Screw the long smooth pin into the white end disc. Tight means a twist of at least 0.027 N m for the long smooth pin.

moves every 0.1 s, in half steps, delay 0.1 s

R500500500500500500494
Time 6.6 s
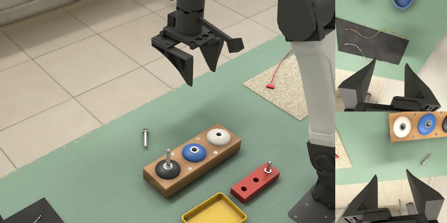C541 R523646445501600498430500428075 L419647339501600499430500428075

R496504496504504498500
R488508490508508494488
R472516478518520490500
R454522464530530484484
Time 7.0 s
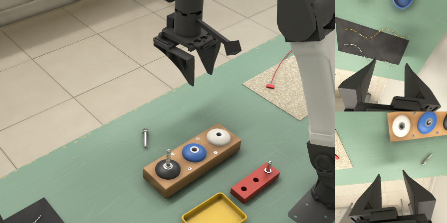C541 R521647444504600502427505432057 L419647339501600499430500428075

R436532452544542484500
R426540445558548486487
R418546441566552496500
R416548441570550505500
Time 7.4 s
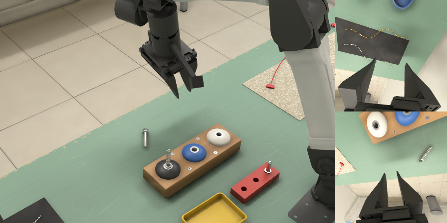C541 R510652436515596525415525454028 L419647339501600499430500428075

R418542445568544517500
R424538447564536526500
R440534456552526526500
R458532470536516520500
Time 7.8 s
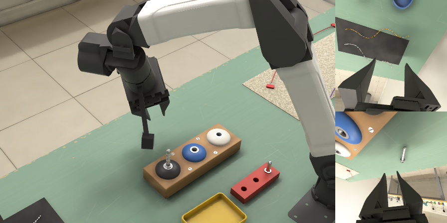C541 R496659427516581556404527489028 L419647339501600499430500428075

R476534482522508510500
R490536492
R498532496
R502520498502502500500
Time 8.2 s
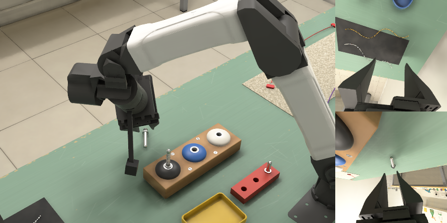C541 R492664424514574565402521497028 L419647339501600499430500428075

R502510500
hold
hold
R498508498
R496516494498500500500
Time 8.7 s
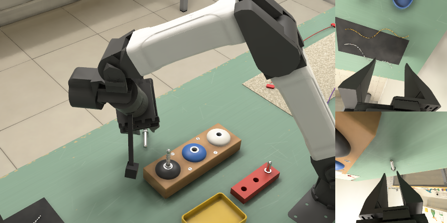C541 R492665424514574565402521498028 L419647339501600499430500428075

R496522492498502500500
R496530492
R498532496
R500532498
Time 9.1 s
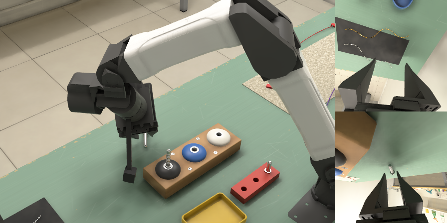C541 R492669423514575565402520498028 L419647339501600499430500428075

R500524496
R500518496
hold
R500518496498500498472
hold
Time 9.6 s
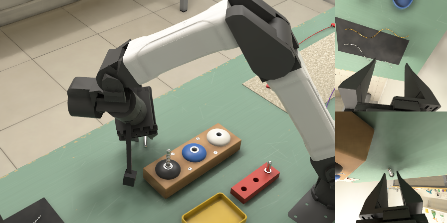C541 R492670423515574565402520498028 L419647339501600499430500428075

hold
R500516496498500500500
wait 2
R502502496
R502486496496500500500
R510462494488504504500
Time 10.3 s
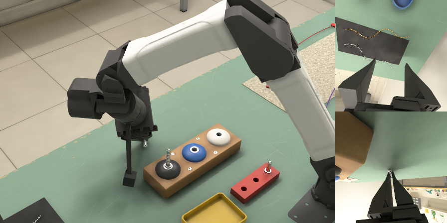C541 R492670423514574565402521498007 L419647339501600499430500428075

R516440490476510512500
R532436492458520522500
R550446494440530532500
R570462491426536535500
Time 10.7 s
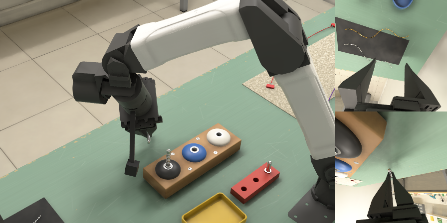C541 R495664422514583554401516501007 L419647339501600499430500428075

R582470487420536537500
R582472483418536537500
R580470483418536539500
R576466485418538539500
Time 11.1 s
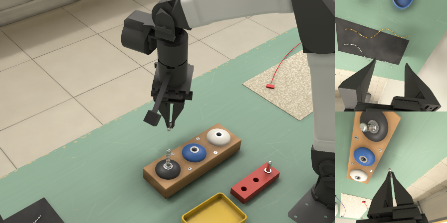C541 R507659421503599511402501520007 L419647339501600499430500428075

R576462487418538539500
R576460487418538539500
R574460487420538539500
R566460488426534537500
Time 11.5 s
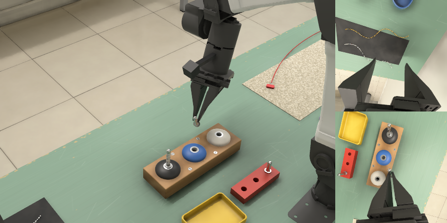C541 R522653419475588460411496545007 L419647339501600499430500428075

R556468492436530532500
R538484496454522522500
R522500498470514514500
R508514500
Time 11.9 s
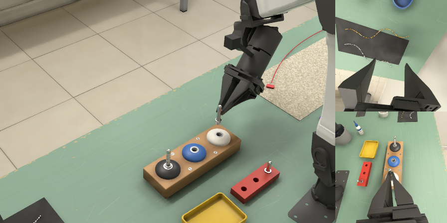C541 R531649418455567440419499559007 L419647339501600499430500428075

R502522498
R500518498
hold
R500502500498502502500
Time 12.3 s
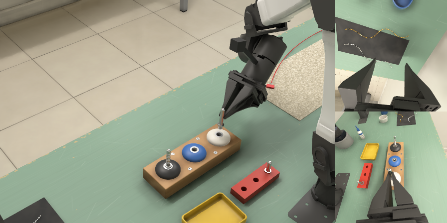C541 R532651418452562438421501561007 L419647339501600499430500428075

hold
hold
R498506500
R498510500
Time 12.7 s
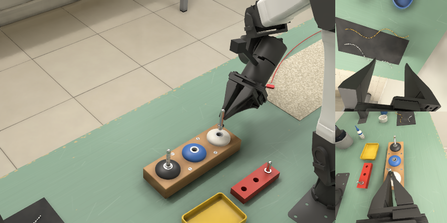C541 R532652418452562438421500561007 L419647339501600499430500428075

R498514502
R498514502
R498512502
R498510500
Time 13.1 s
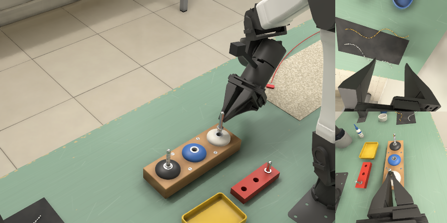C541 R532654418452562438421500561007 L419647339501600499430500428075

R498508500
R498508502
R500506502
R500506500
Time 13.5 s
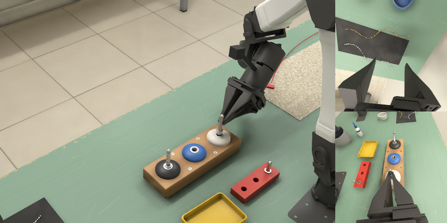C541 R532656418452562438421500561007 L419647339501600499430500428075

R498506498
R500506498
R500506500
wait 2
R500506500500512500500
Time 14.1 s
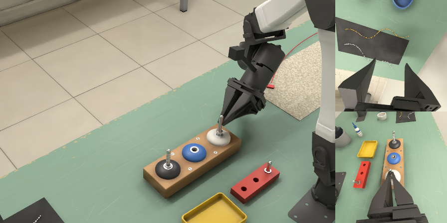C541 R532656418452561438421501562007 L419647339501600499430500428075

R500506498500528500500
R500506498502546500500
R500504498504562500500
R500502500506570500500
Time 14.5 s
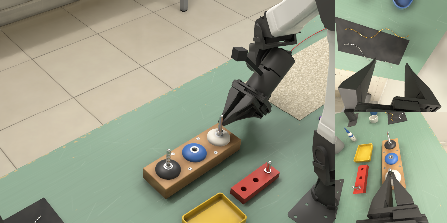C541 R532656418441561448434502576007 L419647339501600499430500428075

R498500500506572500500
R500498500504562500500
R500498498504550502521
R500496498502530502500
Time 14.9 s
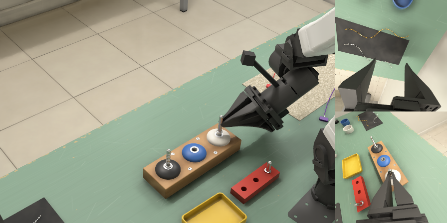C541 R532656418426563476470500595007 L419647339501600499430500428075

hold
hold
R500500498
hold
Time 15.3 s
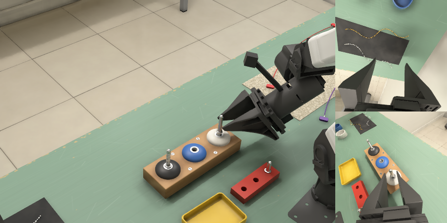C541 R532656418424563484479500598028 L419647339501600499430500428075

hold
hold
R500496498500484496500
R502494498498464490500
R502494502502434480500
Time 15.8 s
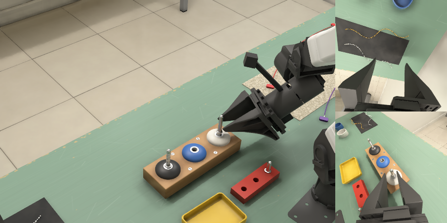C541 R532656418426564480474500597028 L419647339501600499430500428075

R500494500510408476500
R502494498516390476500
R502496498520384478500
R504498500524380480500
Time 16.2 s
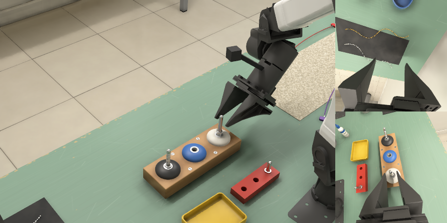C541 R532655418454575452429502570028 L419647339501600499430500428075

R502500502528380484500
R500498502528380490500
R498496502528380496500
R498496502528380502500
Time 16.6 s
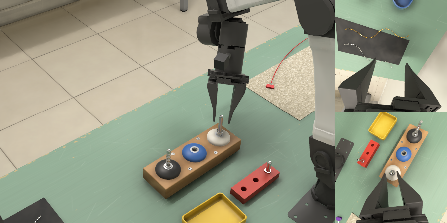C541 R532655418498585448400502508028 L419647339501600499430500428075

R498498500526380506500
R500500500524380510500
R498500500520380512500
R498500502516380516500
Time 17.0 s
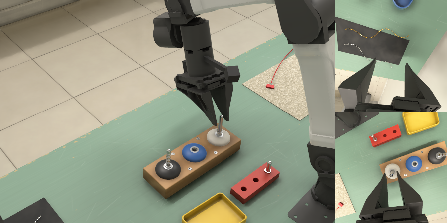C541 R532655418524592471419502441028 L419647339501600499430500428075

R496496504514378522500
R498496502510378522500
R500496502506380522500
R500498502500380520500
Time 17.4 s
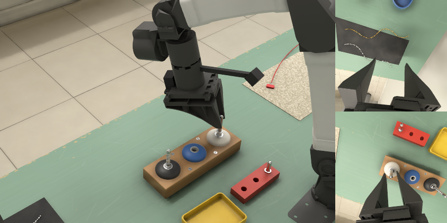C541 R532654418525597497478502402028 L419647339501600499430500428075

R500500500496378518500
R500500500494378516500
R500500500490378514500
R502500502490378512500
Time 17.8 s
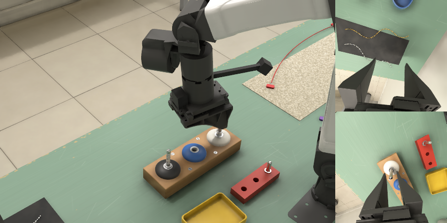C541 R531654419512599507548501412028 L419647339501600499430500428075

R502500500488378508500
R502502500488378504500
R498502498488382502500
R498502498490400500500
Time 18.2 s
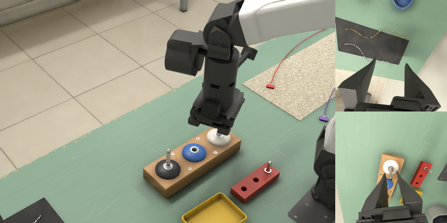C541 R532654419503600505594499466028 L419647339501600499430500428075

R500502500494426500500
R500502498496456500500
R502500498498478500500
hold
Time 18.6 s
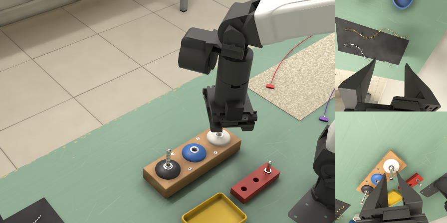C541 R531654419501600502600499508028 L419647339501600499430500428075

hold
R504502500500502500491
R502502502500502498472
hold
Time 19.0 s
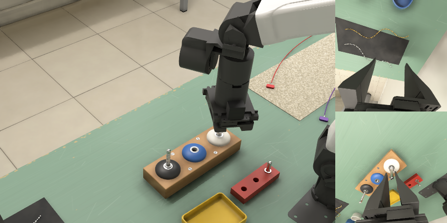C541 R531654419501600503600499509009 L419647339501600499430500428075

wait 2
R498500502500504500500
R498500502500526502500
R500502502500552502500
R500500504502590502500
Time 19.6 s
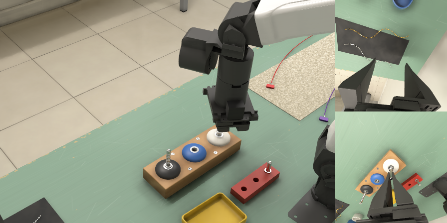C541 R531654419501600502600499505007 L419647339501600499430500428075

R500500504502620502500
R500500504502638502500
R500500502504644502500
R500500502504646502500
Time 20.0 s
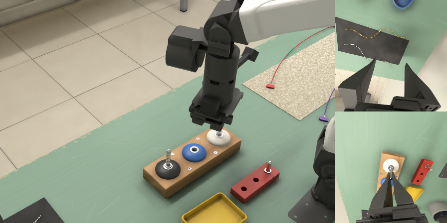C541 R531655419501600502584500445007 L419647339501600499430500428075

R500502500502646502500
R500502500502646502500
R500502502502646502500
R500502502502646502500
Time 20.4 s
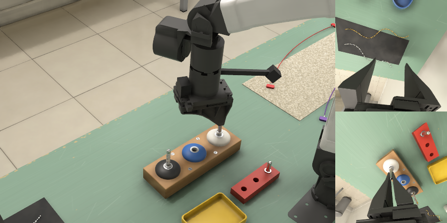C541 R531655419501600502513502401007 L419647339501600499430500428075

R500502502502646502500
R502502500502648502500
R502502500502648500500
R502502500502648500500
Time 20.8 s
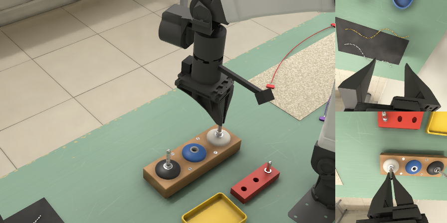C541 R531655419501600502432502426007 L419647339501600499430500428075

R502502500502646502500
R502502500502646502500
R502502500502646502500
R502502502502646502500
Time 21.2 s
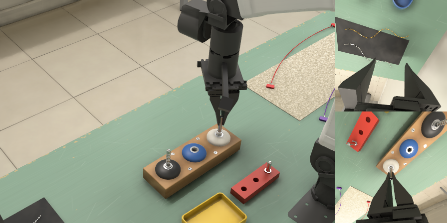C541 R531655419502600502400502505007 L419647339501600499430500428075

R502502502502642502500
R500502502502624502500
R500502502502596502512
R500502504502560500500
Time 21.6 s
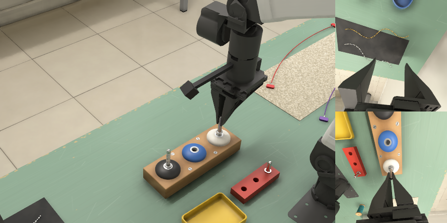C541 R531655419502600501436500577007 L419647339501600499430500428075

hold
hold
hold
hold
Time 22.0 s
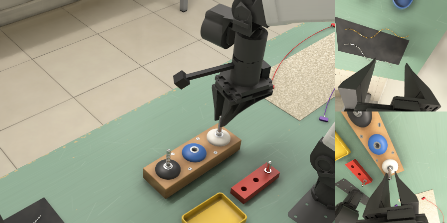C541 R531655420502600501458500591019 L419647339501600499430500428075

R502500496500476500500
R500500494500450500500
R500500494498410498500
R498498500498382498500
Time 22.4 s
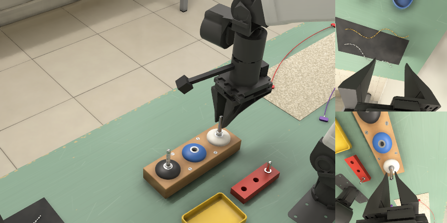C541 R532655419502600501443500582019 L419647339501600499430500428075

R496498502498364498500
R498498504498358498500
R498500502498354498500
R498500502496352498500
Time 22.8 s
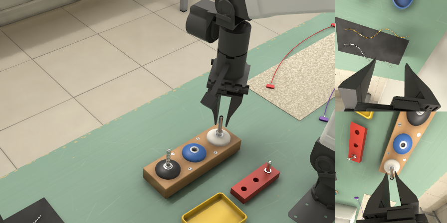C541 R531655418503600501400502505019 L419647339501600499430500428075

R498500502498354498500
R498500502498354498500
R498498502498354498500
R498498504498354498500
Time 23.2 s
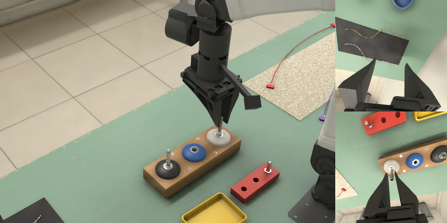C541 R532655418502600502424503435019 L419647339501600499430500428075

R498498504498354498500
R496498504498354498500
R498498502498354498500
R500500502498354498500
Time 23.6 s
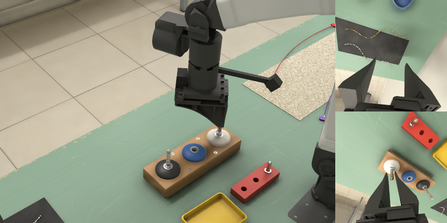C541 R531655419502600502501502400019 L419647339501600499430500428075

R502500502498352498500
R500500500498352496500
R500498500498352498500
R498500498498358498500
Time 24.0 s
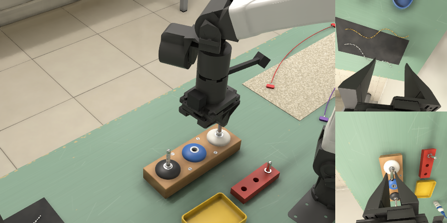C541 R531655419502600502577500437019 L419647339501600499430500428075

R500500498498378498500
R500502496498404498481
R502500496498440498500
R500500498500470500500
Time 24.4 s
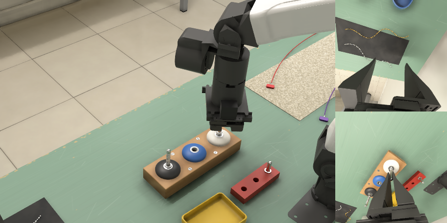C541 R532655419502600502600498503007 L419647339501600499430500428075

hold
R500500498500502500500
R500500498500524500500
R500502498500550502500
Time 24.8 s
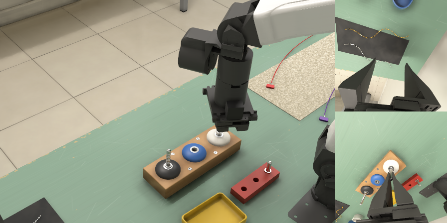C541 R531655419502600503600498506007 L419647339501600499430500428075

R500500498500588502500
R502500498502616502500
R500500498502636502500
R500500498502642502500
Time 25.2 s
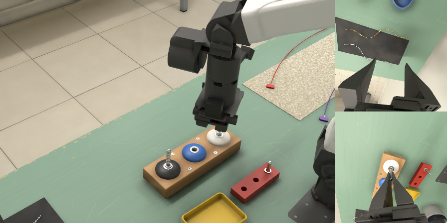C541 R532655419501600502589500454007 L419647339501600499430500428075

R498500496502646502500
R496500496502644504500
R496500496502644504500
R496500498502644504500
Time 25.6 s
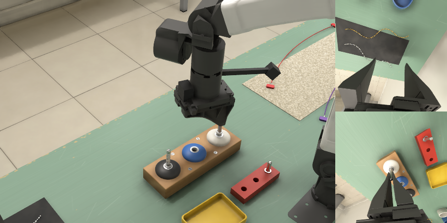C541 R532655419502600502523502403007 L419647339501600499430500428075

R496500498502646502500
R496500498502646502500
R496500500502646504500
R496502500504646504500
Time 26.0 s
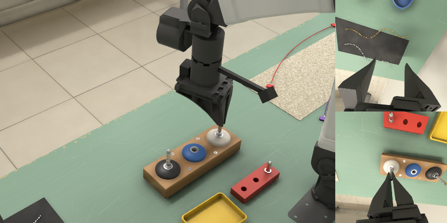C541 R532655418502600502441503419007 L419647339501600499430500428075

R496500500504646502500
R498500500504646502500
R498502502504646504500
R498502502504646504500
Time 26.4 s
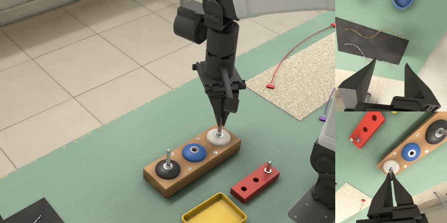C541 R531655418503600501400503493007 L419647339501600499430500428075

R500502502504646502500
R500502502504642502500
R502502502504622502500
R502502504502596502512
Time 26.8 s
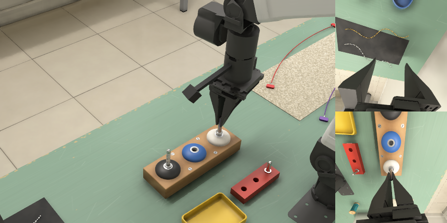C541 R531656419502600502429501570007 L419647339501600499430500428075

R502502504502558500500
R502502502500528500500
R502500498500510500500
hold
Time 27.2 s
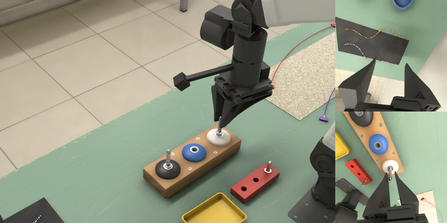C541 R531656419502600501456500590019 L419647339501600499430500428075

R502500498
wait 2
R502500498500476498500
R502500498498448498500
R500500498498410498500
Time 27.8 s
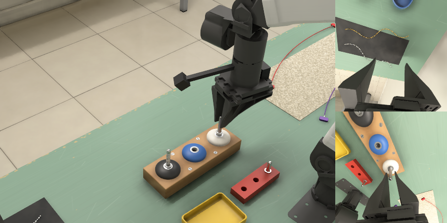C541 R531656419502600502455500589019 L419647339501600499430500428075

R500498500498380498500
R500496502498364498500
R500496504496358498500
R500498504496356498500
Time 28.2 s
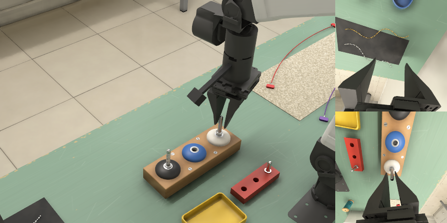C541 R532656418503600502411502545019 L419647339501600499430500428075

R498500502498354498500
R498500500498354498500
R498500500498354498500
R498500502498354498500
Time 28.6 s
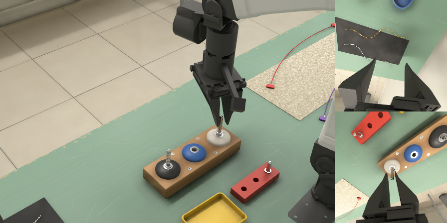C541 R532655418502600502408503462019 L419647339501600499430500428075

R498500502498354498500
R498498502498354498500
R496500504498356498500
R498500504498354498500
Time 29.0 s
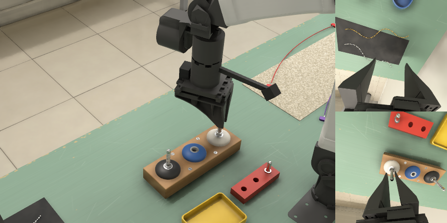C541 R532655418502600502470502405019 L419647339501600499430500428075

R498498502498354498500
R498498502498354498500
R498498502498354498500
R500500500498354496500
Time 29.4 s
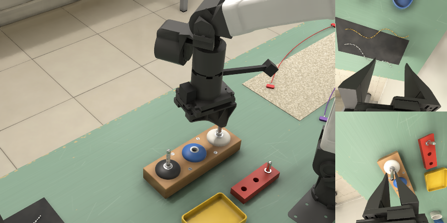C541 R531655419502600502553501415019 L419647339501600499430500428075

R500500498498358496500
R500500498498378498500
R502500498498404498481
R502502496498442498500
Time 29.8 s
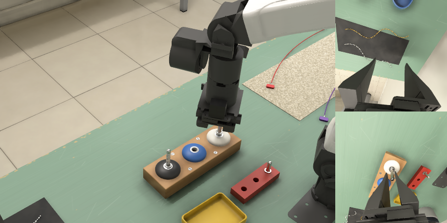C541 R531655420502600502598499482019 L419647339501600499430500428075

R502502498500472500500
hold
R500502500500502500500
R500502500498524500500
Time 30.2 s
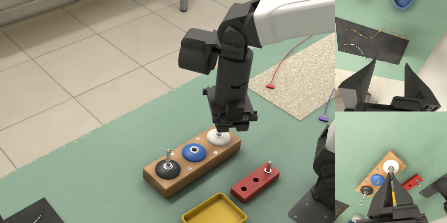C541 R531655419502600503600498507007 L419647339501600499430500428075

R500500500500550502500
R500500500500588502500
R502502500502618502500
R500502500502638502500
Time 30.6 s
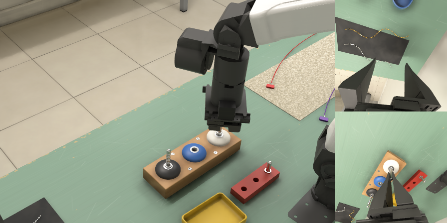C541 R531655419501600502598499482007 L419647339501600499430500428075

R500502498502644502500
R498502498502644502500
R498502498502646502500
R496502498502646502500
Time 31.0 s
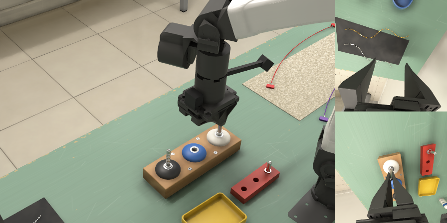C541 R532655419502600502553501415007 L419647339501600499430500428075

R496502498502646502500
R496502500504646502500
R496502500504646502500
R496502500504646502500
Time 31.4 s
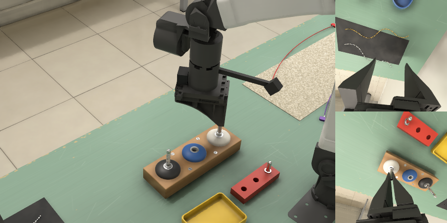C541 R532655419502600502470502405007 L419647339501600499430500428075

R496502502502646502500
R498502502504646502500
R498502502504646502500
R498504502504646502500
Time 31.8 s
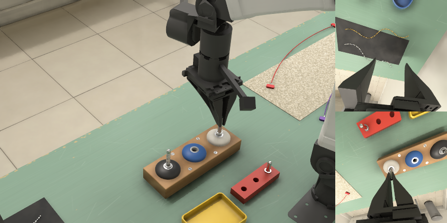C541 R531655419503600501408503461007 L419647339501600499430500428075

R500504502504646502500
R500504504504646502500
R502504504504644502500
R502504504504622502500
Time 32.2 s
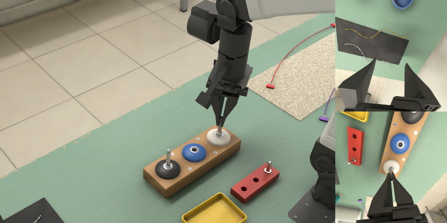C541 R531656419502600501416501555007 L419647339501600499430500428075

R502504504504594500512
R504504504502558500500
R504504502502528498500
hold
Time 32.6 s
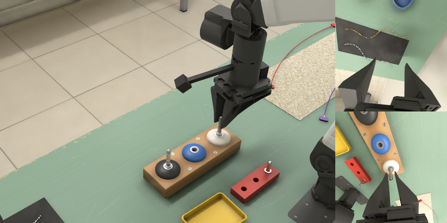C541 R531656419502600501453500588019 L419647339501600499430500428075

hold
hold
R502500498500476500500
R500500498500448500500
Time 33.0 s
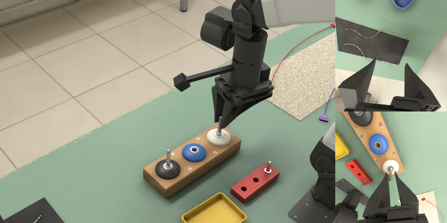C541 R531656419502600501456500590019 L419647339501600499430500428075

R500500498498410498500
R498498502498382498500
R498498502498364498500
R498498502498358498500
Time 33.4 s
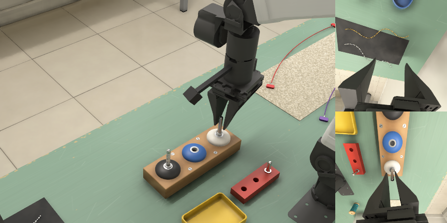C541 R531656418503600501416502554019 L419647339501600499430500428075

R500498502498354498500
R498498502498354498500
R498498502498354498500
R498498502498354498500
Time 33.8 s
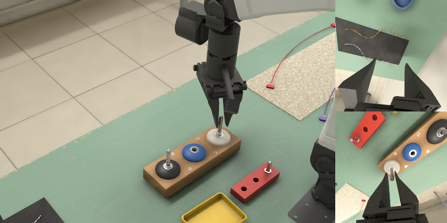C541 R532656418503600502404503472019 L419647339501600499430500428075

R496498502498354498500
R496498502498354498500
R496498504498354498500
R498498504498354498500
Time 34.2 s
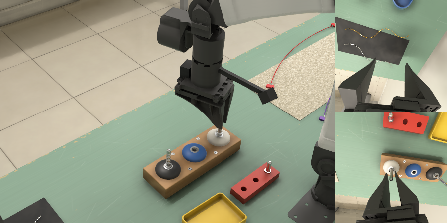C541 R532655418502600502460502408019 L419647339501600499430500428075

R500500502498354498500
R502500500498356496500
R500498502498356496500
R500498502498354498500
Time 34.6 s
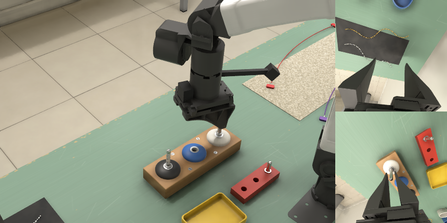C541 R531655419502600502544501410019 L419647339501600499430500428075

R500498502498354498500
R502500502498358498500
R500500500498378496500
R502502498498404498481
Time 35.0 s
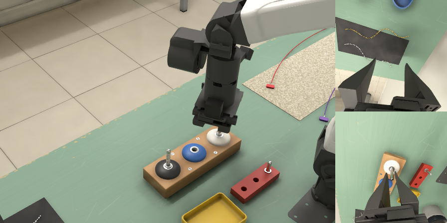C541 R531655420501600502596499474019 L419647339501600499430500428075

R502502496498442498500
R504502498500472498500
hold
R502500500500502500500
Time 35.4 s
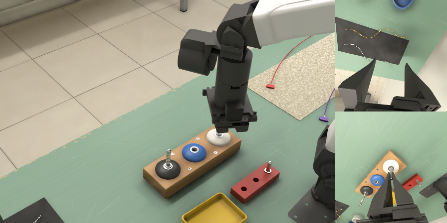C541 R531655419502600503600498507007 L419647339501600499430500428075

R502500500500524502500
R500500500500550502500
R500500500500588502500
R500500500502618502500
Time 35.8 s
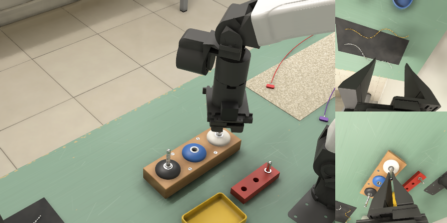C541 R531655419501600502599499490007 L419647339501600499430500428075

R500500500502638502500
R500500498502642502500
R498500496502644502500
R498500498502646502500
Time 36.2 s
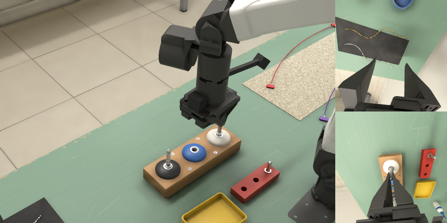C541 R532655419502600502562501422007 L419647339501600499430500428075

R498500498502646502500
R496500498502646502500
R496502500504646502500
R496502500504646502500
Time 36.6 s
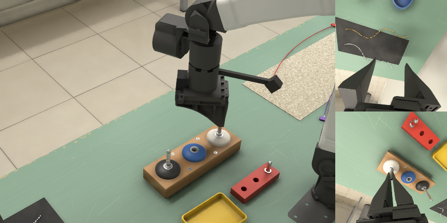C541 R532656419502600502480502402007 L419647339501600499430500428075

R498502500504646502500
R498502500502646502500
R498502500502646502500
R498502500504646502500
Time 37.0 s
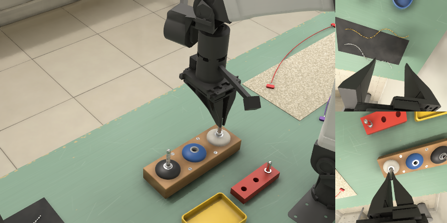C541 R531656419502600501413503452007 L419647339501600499430500428075

R498502500504646502500
R500502500504646502500
R500500500504646502500
R500500500504642502500
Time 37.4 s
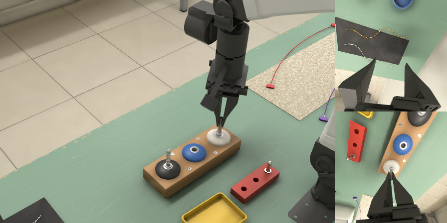C541 R531656419503600501407502536007 L419647339501600499430500428075

R500500502504622502500
R500500502504596502512
R500500502502558502500
hold
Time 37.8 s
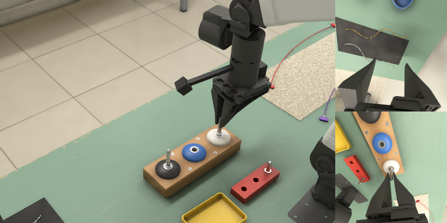C541 R531656419502600502450500587019 L419647339501600499430500428075

R502500498500510500500
hold
hold
hold
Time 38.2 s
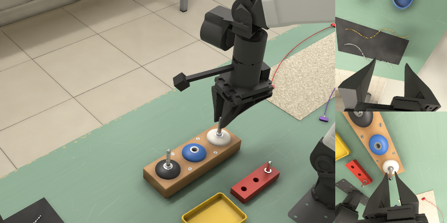C541 R531656419502600502457499590019 L419647339501600499430500428075

R502500496500476500500
R502500496498446498500
R500500496498408498500
R498500500496382498500
R498500502496364498500
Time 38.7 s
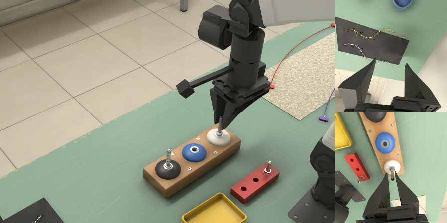C541 R531656418503600501435501576019 L419647339501600499430500428075

R500498504496356498500
R498498504498354500500
R496500502498354500500
R496500502498354498500
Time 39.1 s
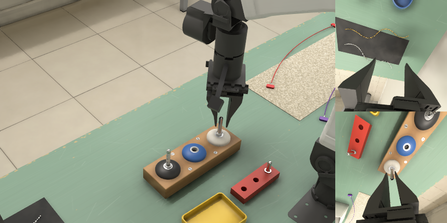C541 R531656418503600501400503503019 L419647339501600499430500428075

R498500502498356498500
R498500502498354498500
R498500502498354498500
R498500502498354498500
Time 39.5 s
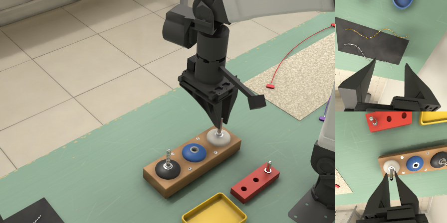C541 R532656418502600502433503426019 L419647339501600499430500428075

R498498502498354498500
R498500502498354498500
R498498502498354498500
R498498502498354498500
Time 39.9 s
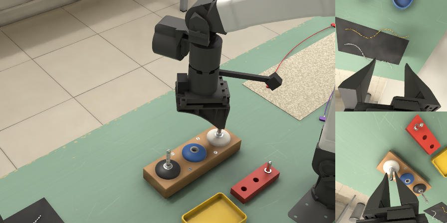C541 R531656418502600502513501401019 L419647339501600499430500428075

R498498502498354498500
R500500500498354498500
R500502500498358498500
R500502500498378498500
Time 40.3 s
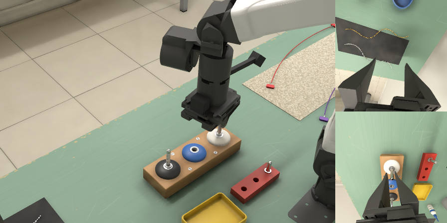C541 R531655419502600502584500446019 L419647339501600499430500428075

R500502498498404498481
R502500498500442498500
R498500498500472500500
hold
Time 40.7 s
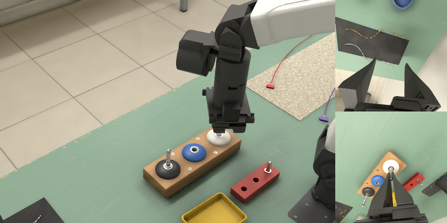C541 R532656419502600502600498504007 L419647339501600499430500428075

R500500500500500502500
R500500500500522502500
R500500500500550502500
R500500500500588502500
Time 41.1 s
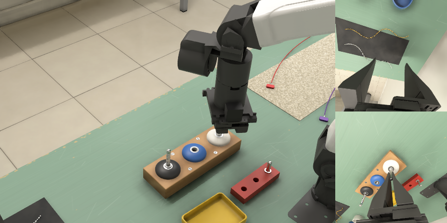C541 R531656419502600503600498504007 L419647339501600499430500428075

R500500500502618502500
R500500500502636502500
R500500498502644502500
R500500498502646502500
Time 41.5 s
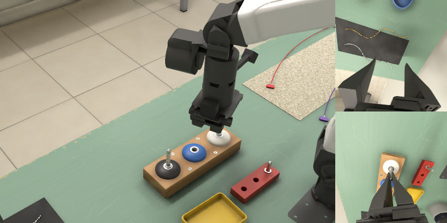C541 R531656419502600502584500445007 L419647339501600499430500428075

R498500498502646502500
R498500498502648504500
R496500498504648502500
R498500498504646502500
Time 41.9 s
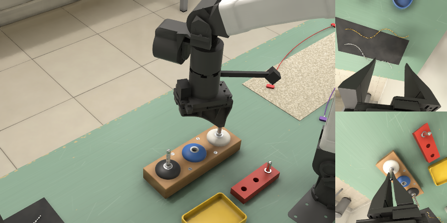C541 R532656419502600502512502401007 L419647339501600499430500428075

R496500498502648502500
R496500498502646504500
R496500498502646502500
R498500500502646502500
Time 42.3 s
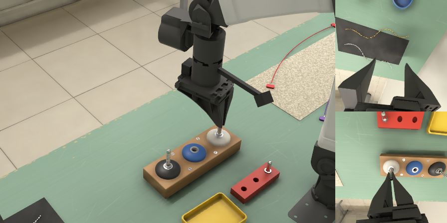C541 R531656419502600502432503427007 L419647339501600499430500428075

R498500500504648504500
R498500500504648502500
R498500500504646502500
R498500502504646502500
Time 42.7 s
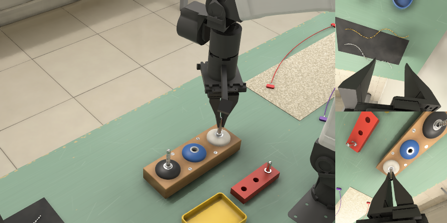C541 R531656419503600502400503505007 L419647339501600499430500428075

R500500502504642504500
R500500502504622504500
R500500502502596502512
R500500502502560502500
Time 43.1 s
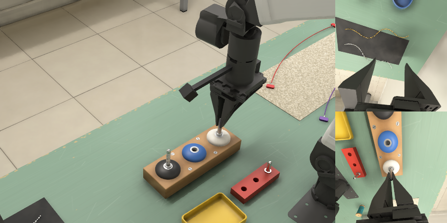C541 R531656419502600501436500577007 L419647339501600499430500428075

hold
R502500498500510500500
hold
hold
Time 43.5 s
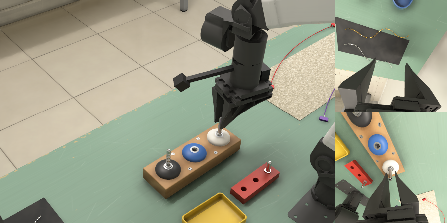C541 R531656419502600502458499591019 L419647339501600499430500428075

R500500498500476500500
R500500498498448498500
R500500498498408498500
R500498500496382498500
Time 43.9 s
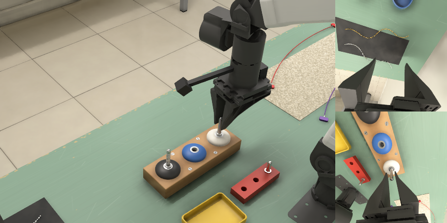C541 R531657419503600501443500582019 L419647339501600499430500428075

R500498502496364498500
R500498504498358498500
R500498502498356498500
R498498500498354498500
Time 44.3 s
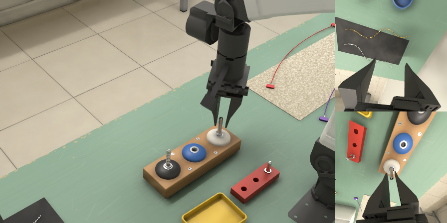C541 R532656419503600502401502516019 L419647339501600499430500428075

R496500500496354498500
R496500502496354498500
R496498502498352498500
R496498502498354498500
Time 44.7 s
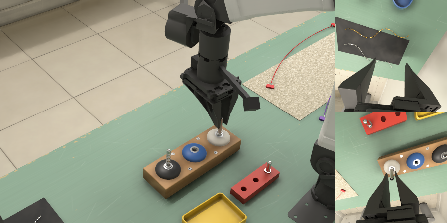C541 R532656419503600502424503435019 L419647339501600499430500428075

R496498502498354498500
R496498502498354498500
R500500502498354498500
R502500500498354496500
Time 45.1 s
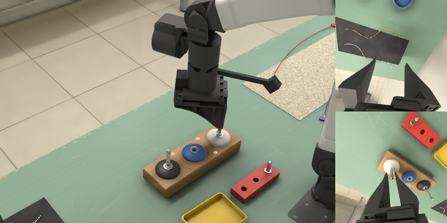C541 R531656419502600502501502400019 L419647339501600499430500428075

R502500500498354496500
R500498500498352498500
R500498502498354498500
R500500502498358498500
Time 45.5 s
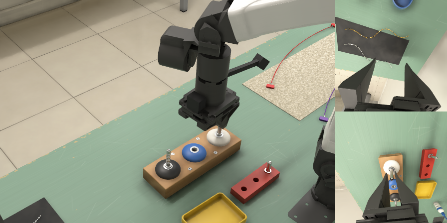C541 R531656419502600502578500437019 L419647339501600499430500428075

R500500500498378496500
R500500496498404498481
R500500496498442498500
hold
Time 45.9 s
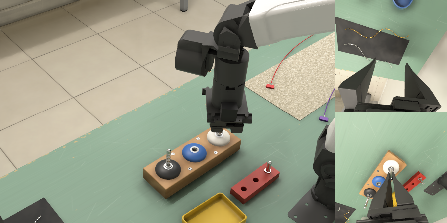C541 R532656419502600502600498500007 L419647339501600499430500428075

hold
R500500498500500502500
R500500498500520502500
R500500498500548502500
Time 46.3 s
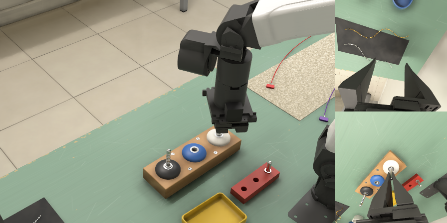C541 R531656419502600503600498506007 L419647339501600499430500428075

R500500498500588502500
R500500498502618502500
R500500498502636502500
R500502498502644502500
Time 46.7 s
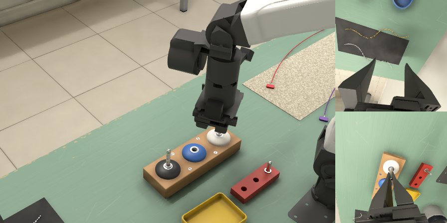C541 R531656419502600502589500454007 L419647339501600499430500428075

R498502496502644502500
R498502496502644502500
R496502496502644504500
R496504498502646504500
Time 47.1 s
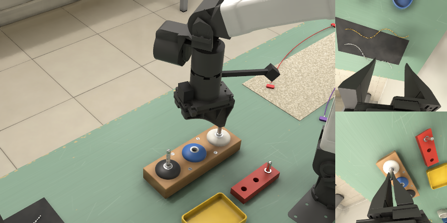C541 R532656419502600502523502403007 L419647339501600499430500428075

R496502500502646502500
R496502500502646502500
R496502500502646504500
R496502500502646504500
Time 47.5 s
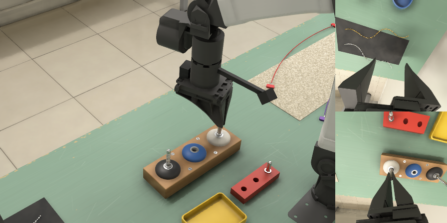C541 R532656419502600502441503419007 L419647339501600499430500428075

R498502502504646502500
R496502502504646502500
R496502502504646502500
R498502502504646502500
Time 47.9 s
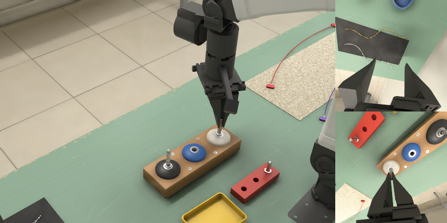C541 R531656419503600501400503493007 L419647339501600499430500428075

R498502502506646502500
R498502502506642502500
R500502502504622502500
R502502504502596502512
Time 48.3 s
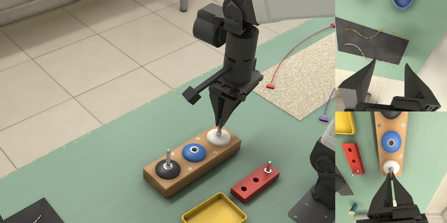C541 R531656419503600502429501570007 L419647339501600499430500428075

R502502502502558502500
R502502502502530500500
hold
hold
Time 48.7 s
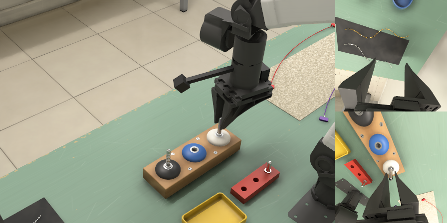C541 R531657419503600501457500590019 L419647339501600499430500428075

hold
R500500498500476500500
R502500498498448500500
R500500498498408498500
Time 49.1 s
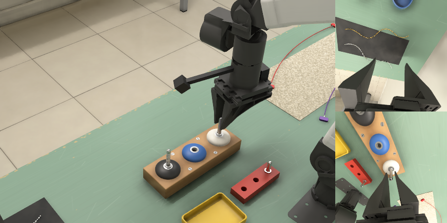C541 R531657419502600501451500587019 L419647339501600499430500428075

R498498502498382498500
R498498504498364500500
R500498504498358500500
R500498504498354498500
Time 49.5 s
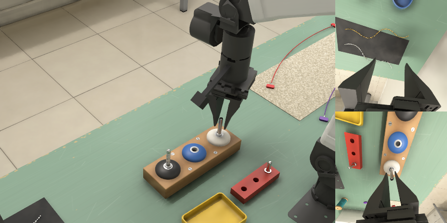C541 R531656418502600501407502536019 L419647339501600499430500428075

R498498502498354498500
R496498502496354498500
R496498502498354498500
R498498502498354498500
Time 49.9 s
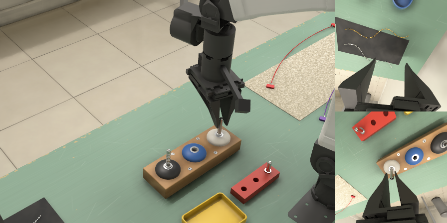C541 R532656419502600502413503452019 L419647339501600499430500428075

R500498500498354498500
R498500502498354498500
R498500502498354496500
R500500500498354496500
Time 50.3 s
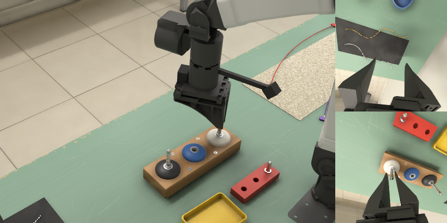C541 R531656419502600502481502402019 L419647339501600499430500428075

R500500500498354498500
R500498500498356498500
R500498502498356498500
R498500500498354498500
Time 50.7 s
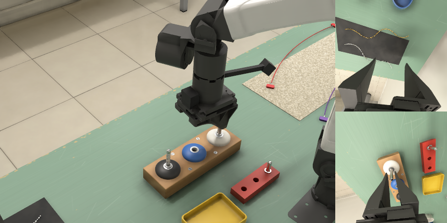C541 R531656419502600502562500422019 L419647339501600499430500428075

R498502500498358498500
R500502498498376496500
R500502498498404498481
R500500496498440498500
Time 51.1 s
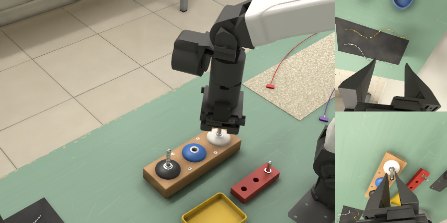C541 R531656419502600502599499489019 L419647339501600499430500428075

hold
hold
R500500498500500502500
R500500498500522502500
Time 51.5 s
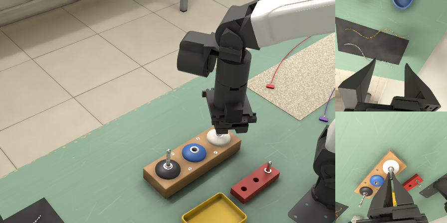C541 R531656419503600502600497507007 L419647339501600499430500428075

R500500500500550502500
R500498500502588502500
R500498500502618502500
R500500500502636502500
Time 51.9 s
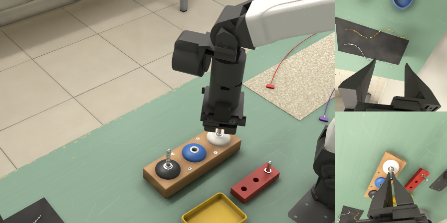C541 R531656419502600502596499473007 L419647339501600499430500428075

R500500498504642502500
R498500498504646502500
R498500498502646502500
R498500498502646504500
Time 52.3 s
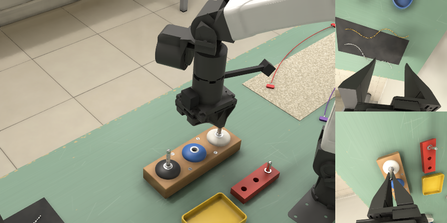C541 R532656419502600502544501410007 L419647339501600499430500428075

R496500500502646504500
R496500500502646502500
R496500500502646502500
R496500500504646502500
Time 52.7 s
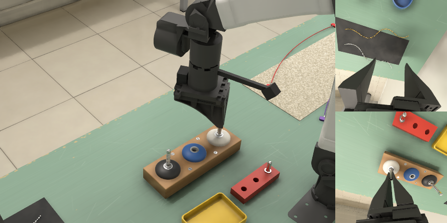C541 R532656419502600502450503413007 L419647339501600499430500428075

R496500500504646502500
R496500500504646502500
R498500500504646504500
R498500500504646504500
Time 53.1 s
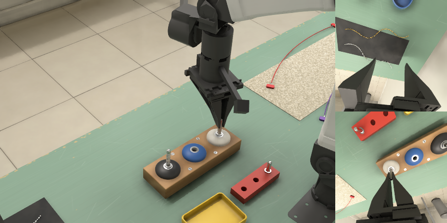C541 R531657419503600501404503472007 L419647339501600499430500428075

R498500500504646504500
R498500500504646502500
R500500500504642502500
R498500502504622502500
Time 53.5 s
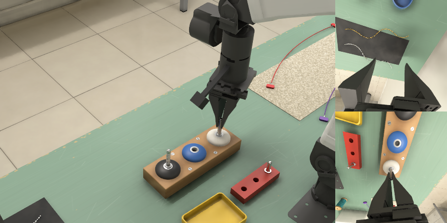C541 R531657419503600501416502555007 L419647339501600499430500428075

R498500502502596502512
R498500502502558502500
R500500500502528502500
R500500498
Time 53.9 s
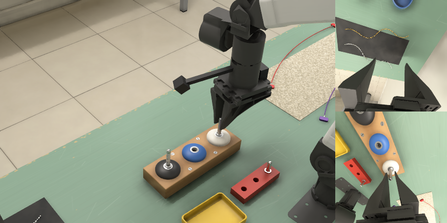C541 R531657419503600502455500589019 L419647339501600499430500428075

hold
hold
R500500498498480500500
R500500498498454500500
R498500498498418500500
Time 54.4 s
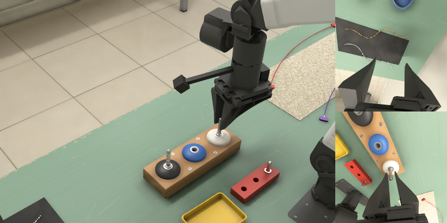C541 R531657419503600502454500589019 L419647339501600499430500428075

R496498502498392500500
R496498502498376500500
R498498502496370498500
R500498502496370498500
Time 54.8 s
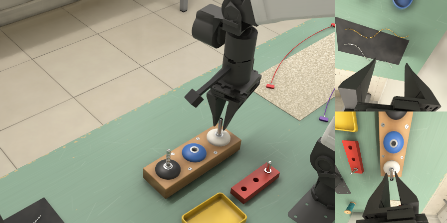C541 R531657418503600502413501550019 L419647339501600499430500428075

R498498502496368498500
R498498502498368500500
R498500500498368500500
R500500500498368498500
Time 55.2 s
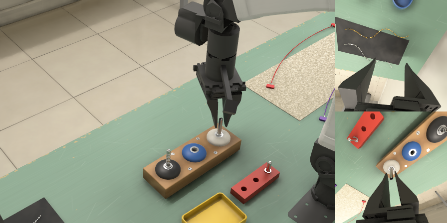C541 R531657419503600502403503474019 L419647339501600499430500428075

R498500500498366498500
R496498502498366498500
R496498502498370498500
R496500504498388498500
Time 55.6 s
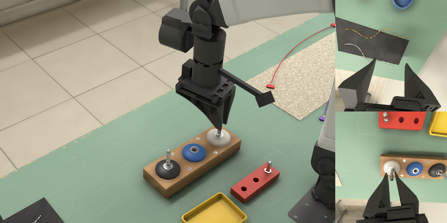C541 R532656418502600502451503413019 L419647339501600499430500428075

R498500502498414498481
R502500500500448498500
R502500500500474500500
hold
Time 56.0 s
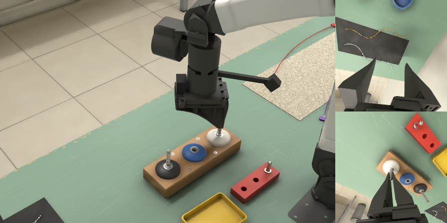C541 R531656418502600502504501400007 L419647339501600499430500428075

R500500500502498500500
R500498500502516500500
R502498502502540500500
R500500500502570502500
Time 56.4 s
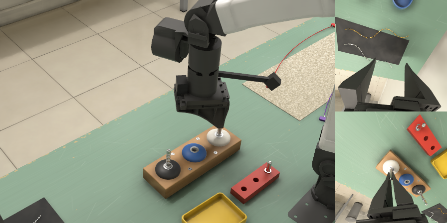C541 R531657419502600502504502400007 L419647339501600499430500428075

R498500500502594502500
R500500500502610502500
R498500498502614502500
R498500500502616502500
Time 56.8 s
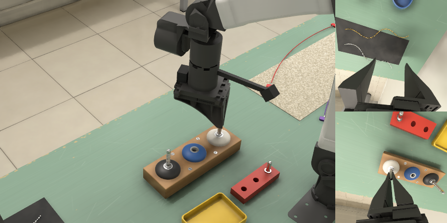C541 R531657419502600502457502410007 L419647339501600499430500428075

R498500500502618500500
R498500498502618502500
R498500498502618502500
R498500498502618502500
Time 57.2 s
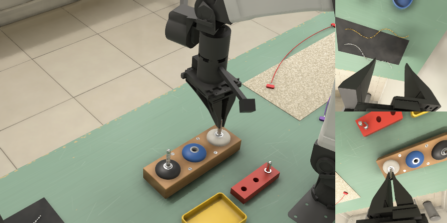C541 R531657419502600502409503458007 L419647339501600499430500428075

R498500500502616502500
R498500500504616502500
R500500498504618502500
R498500500504618502500
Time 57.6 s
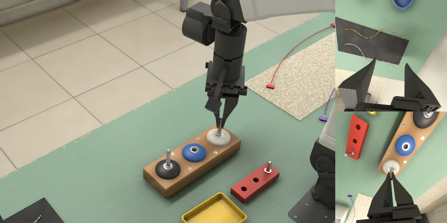C541 R531657419503600501403502525007 L419647339501600499430500428075

R498502500502614504500
R498502500502598504500
R500500500502578502512
R500500502500550502500
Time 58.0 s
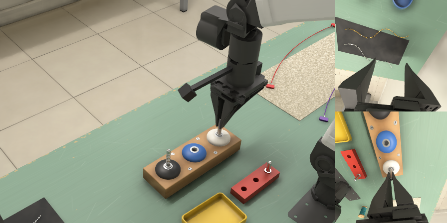C541 R531657419502600502443500582007 L419647339501600499430500428075

hold
R498500500500510500500
hold
hold
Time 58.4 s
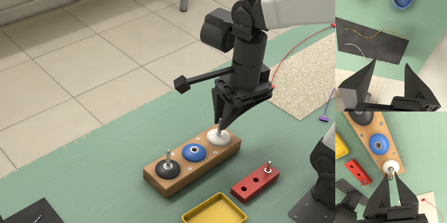C541 R531657419503600501456500590019 L419647339501600499430500428075

hold
hold
R500486500500500500510
R502468500500498500518
R506450500502488500500
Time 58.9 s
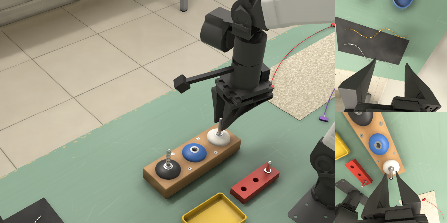C541 R532656419503600501457500590034 L419647339501600499430500428075

R512442500504476500505
R526450498506456498500
R536464496508440496504
R542474496508428494500
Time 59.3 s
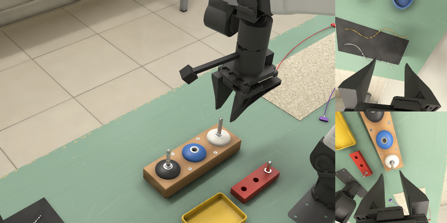C541 R534648419503600504442499582046 L419647339501600499430500428075

R542478498510424494504
R542478498510422494500
R542478498510424494500
R540476498510426494500
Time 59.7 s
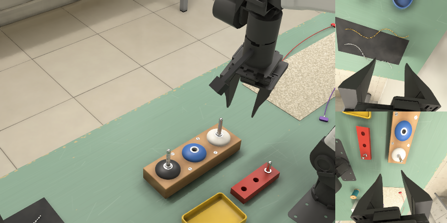C541 R542644418504599511410498543050 L419647339501600499430500428075

R538478500508430494500
R530482500508442496500
R522486500506460498500
R512490500504478498500
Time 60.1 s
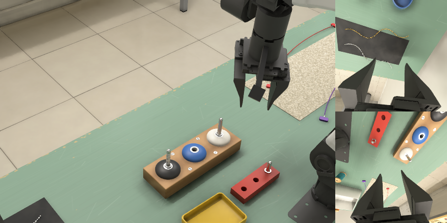C541 R547642418502599516401500511050 L419647339501600499430500428075

R506494500502490500500
R504496502
hold
hold
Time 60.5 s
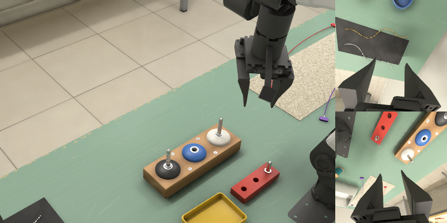C541 R548641418501599517400500504050 L419647339501600499430500428075

hold
hold
hold
hold
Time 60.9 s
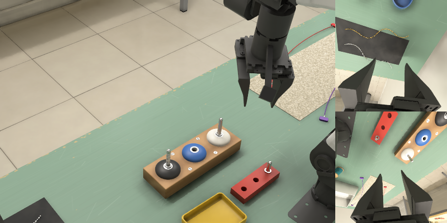C541 R548641418501599517400500504050 L419647339501600499430500428075

hold
hold
hold
hold
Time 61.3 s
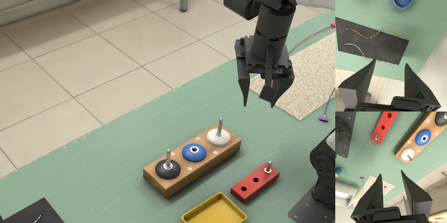C541 R548641418501599517400500504050 L419647339501600499430500428075

done
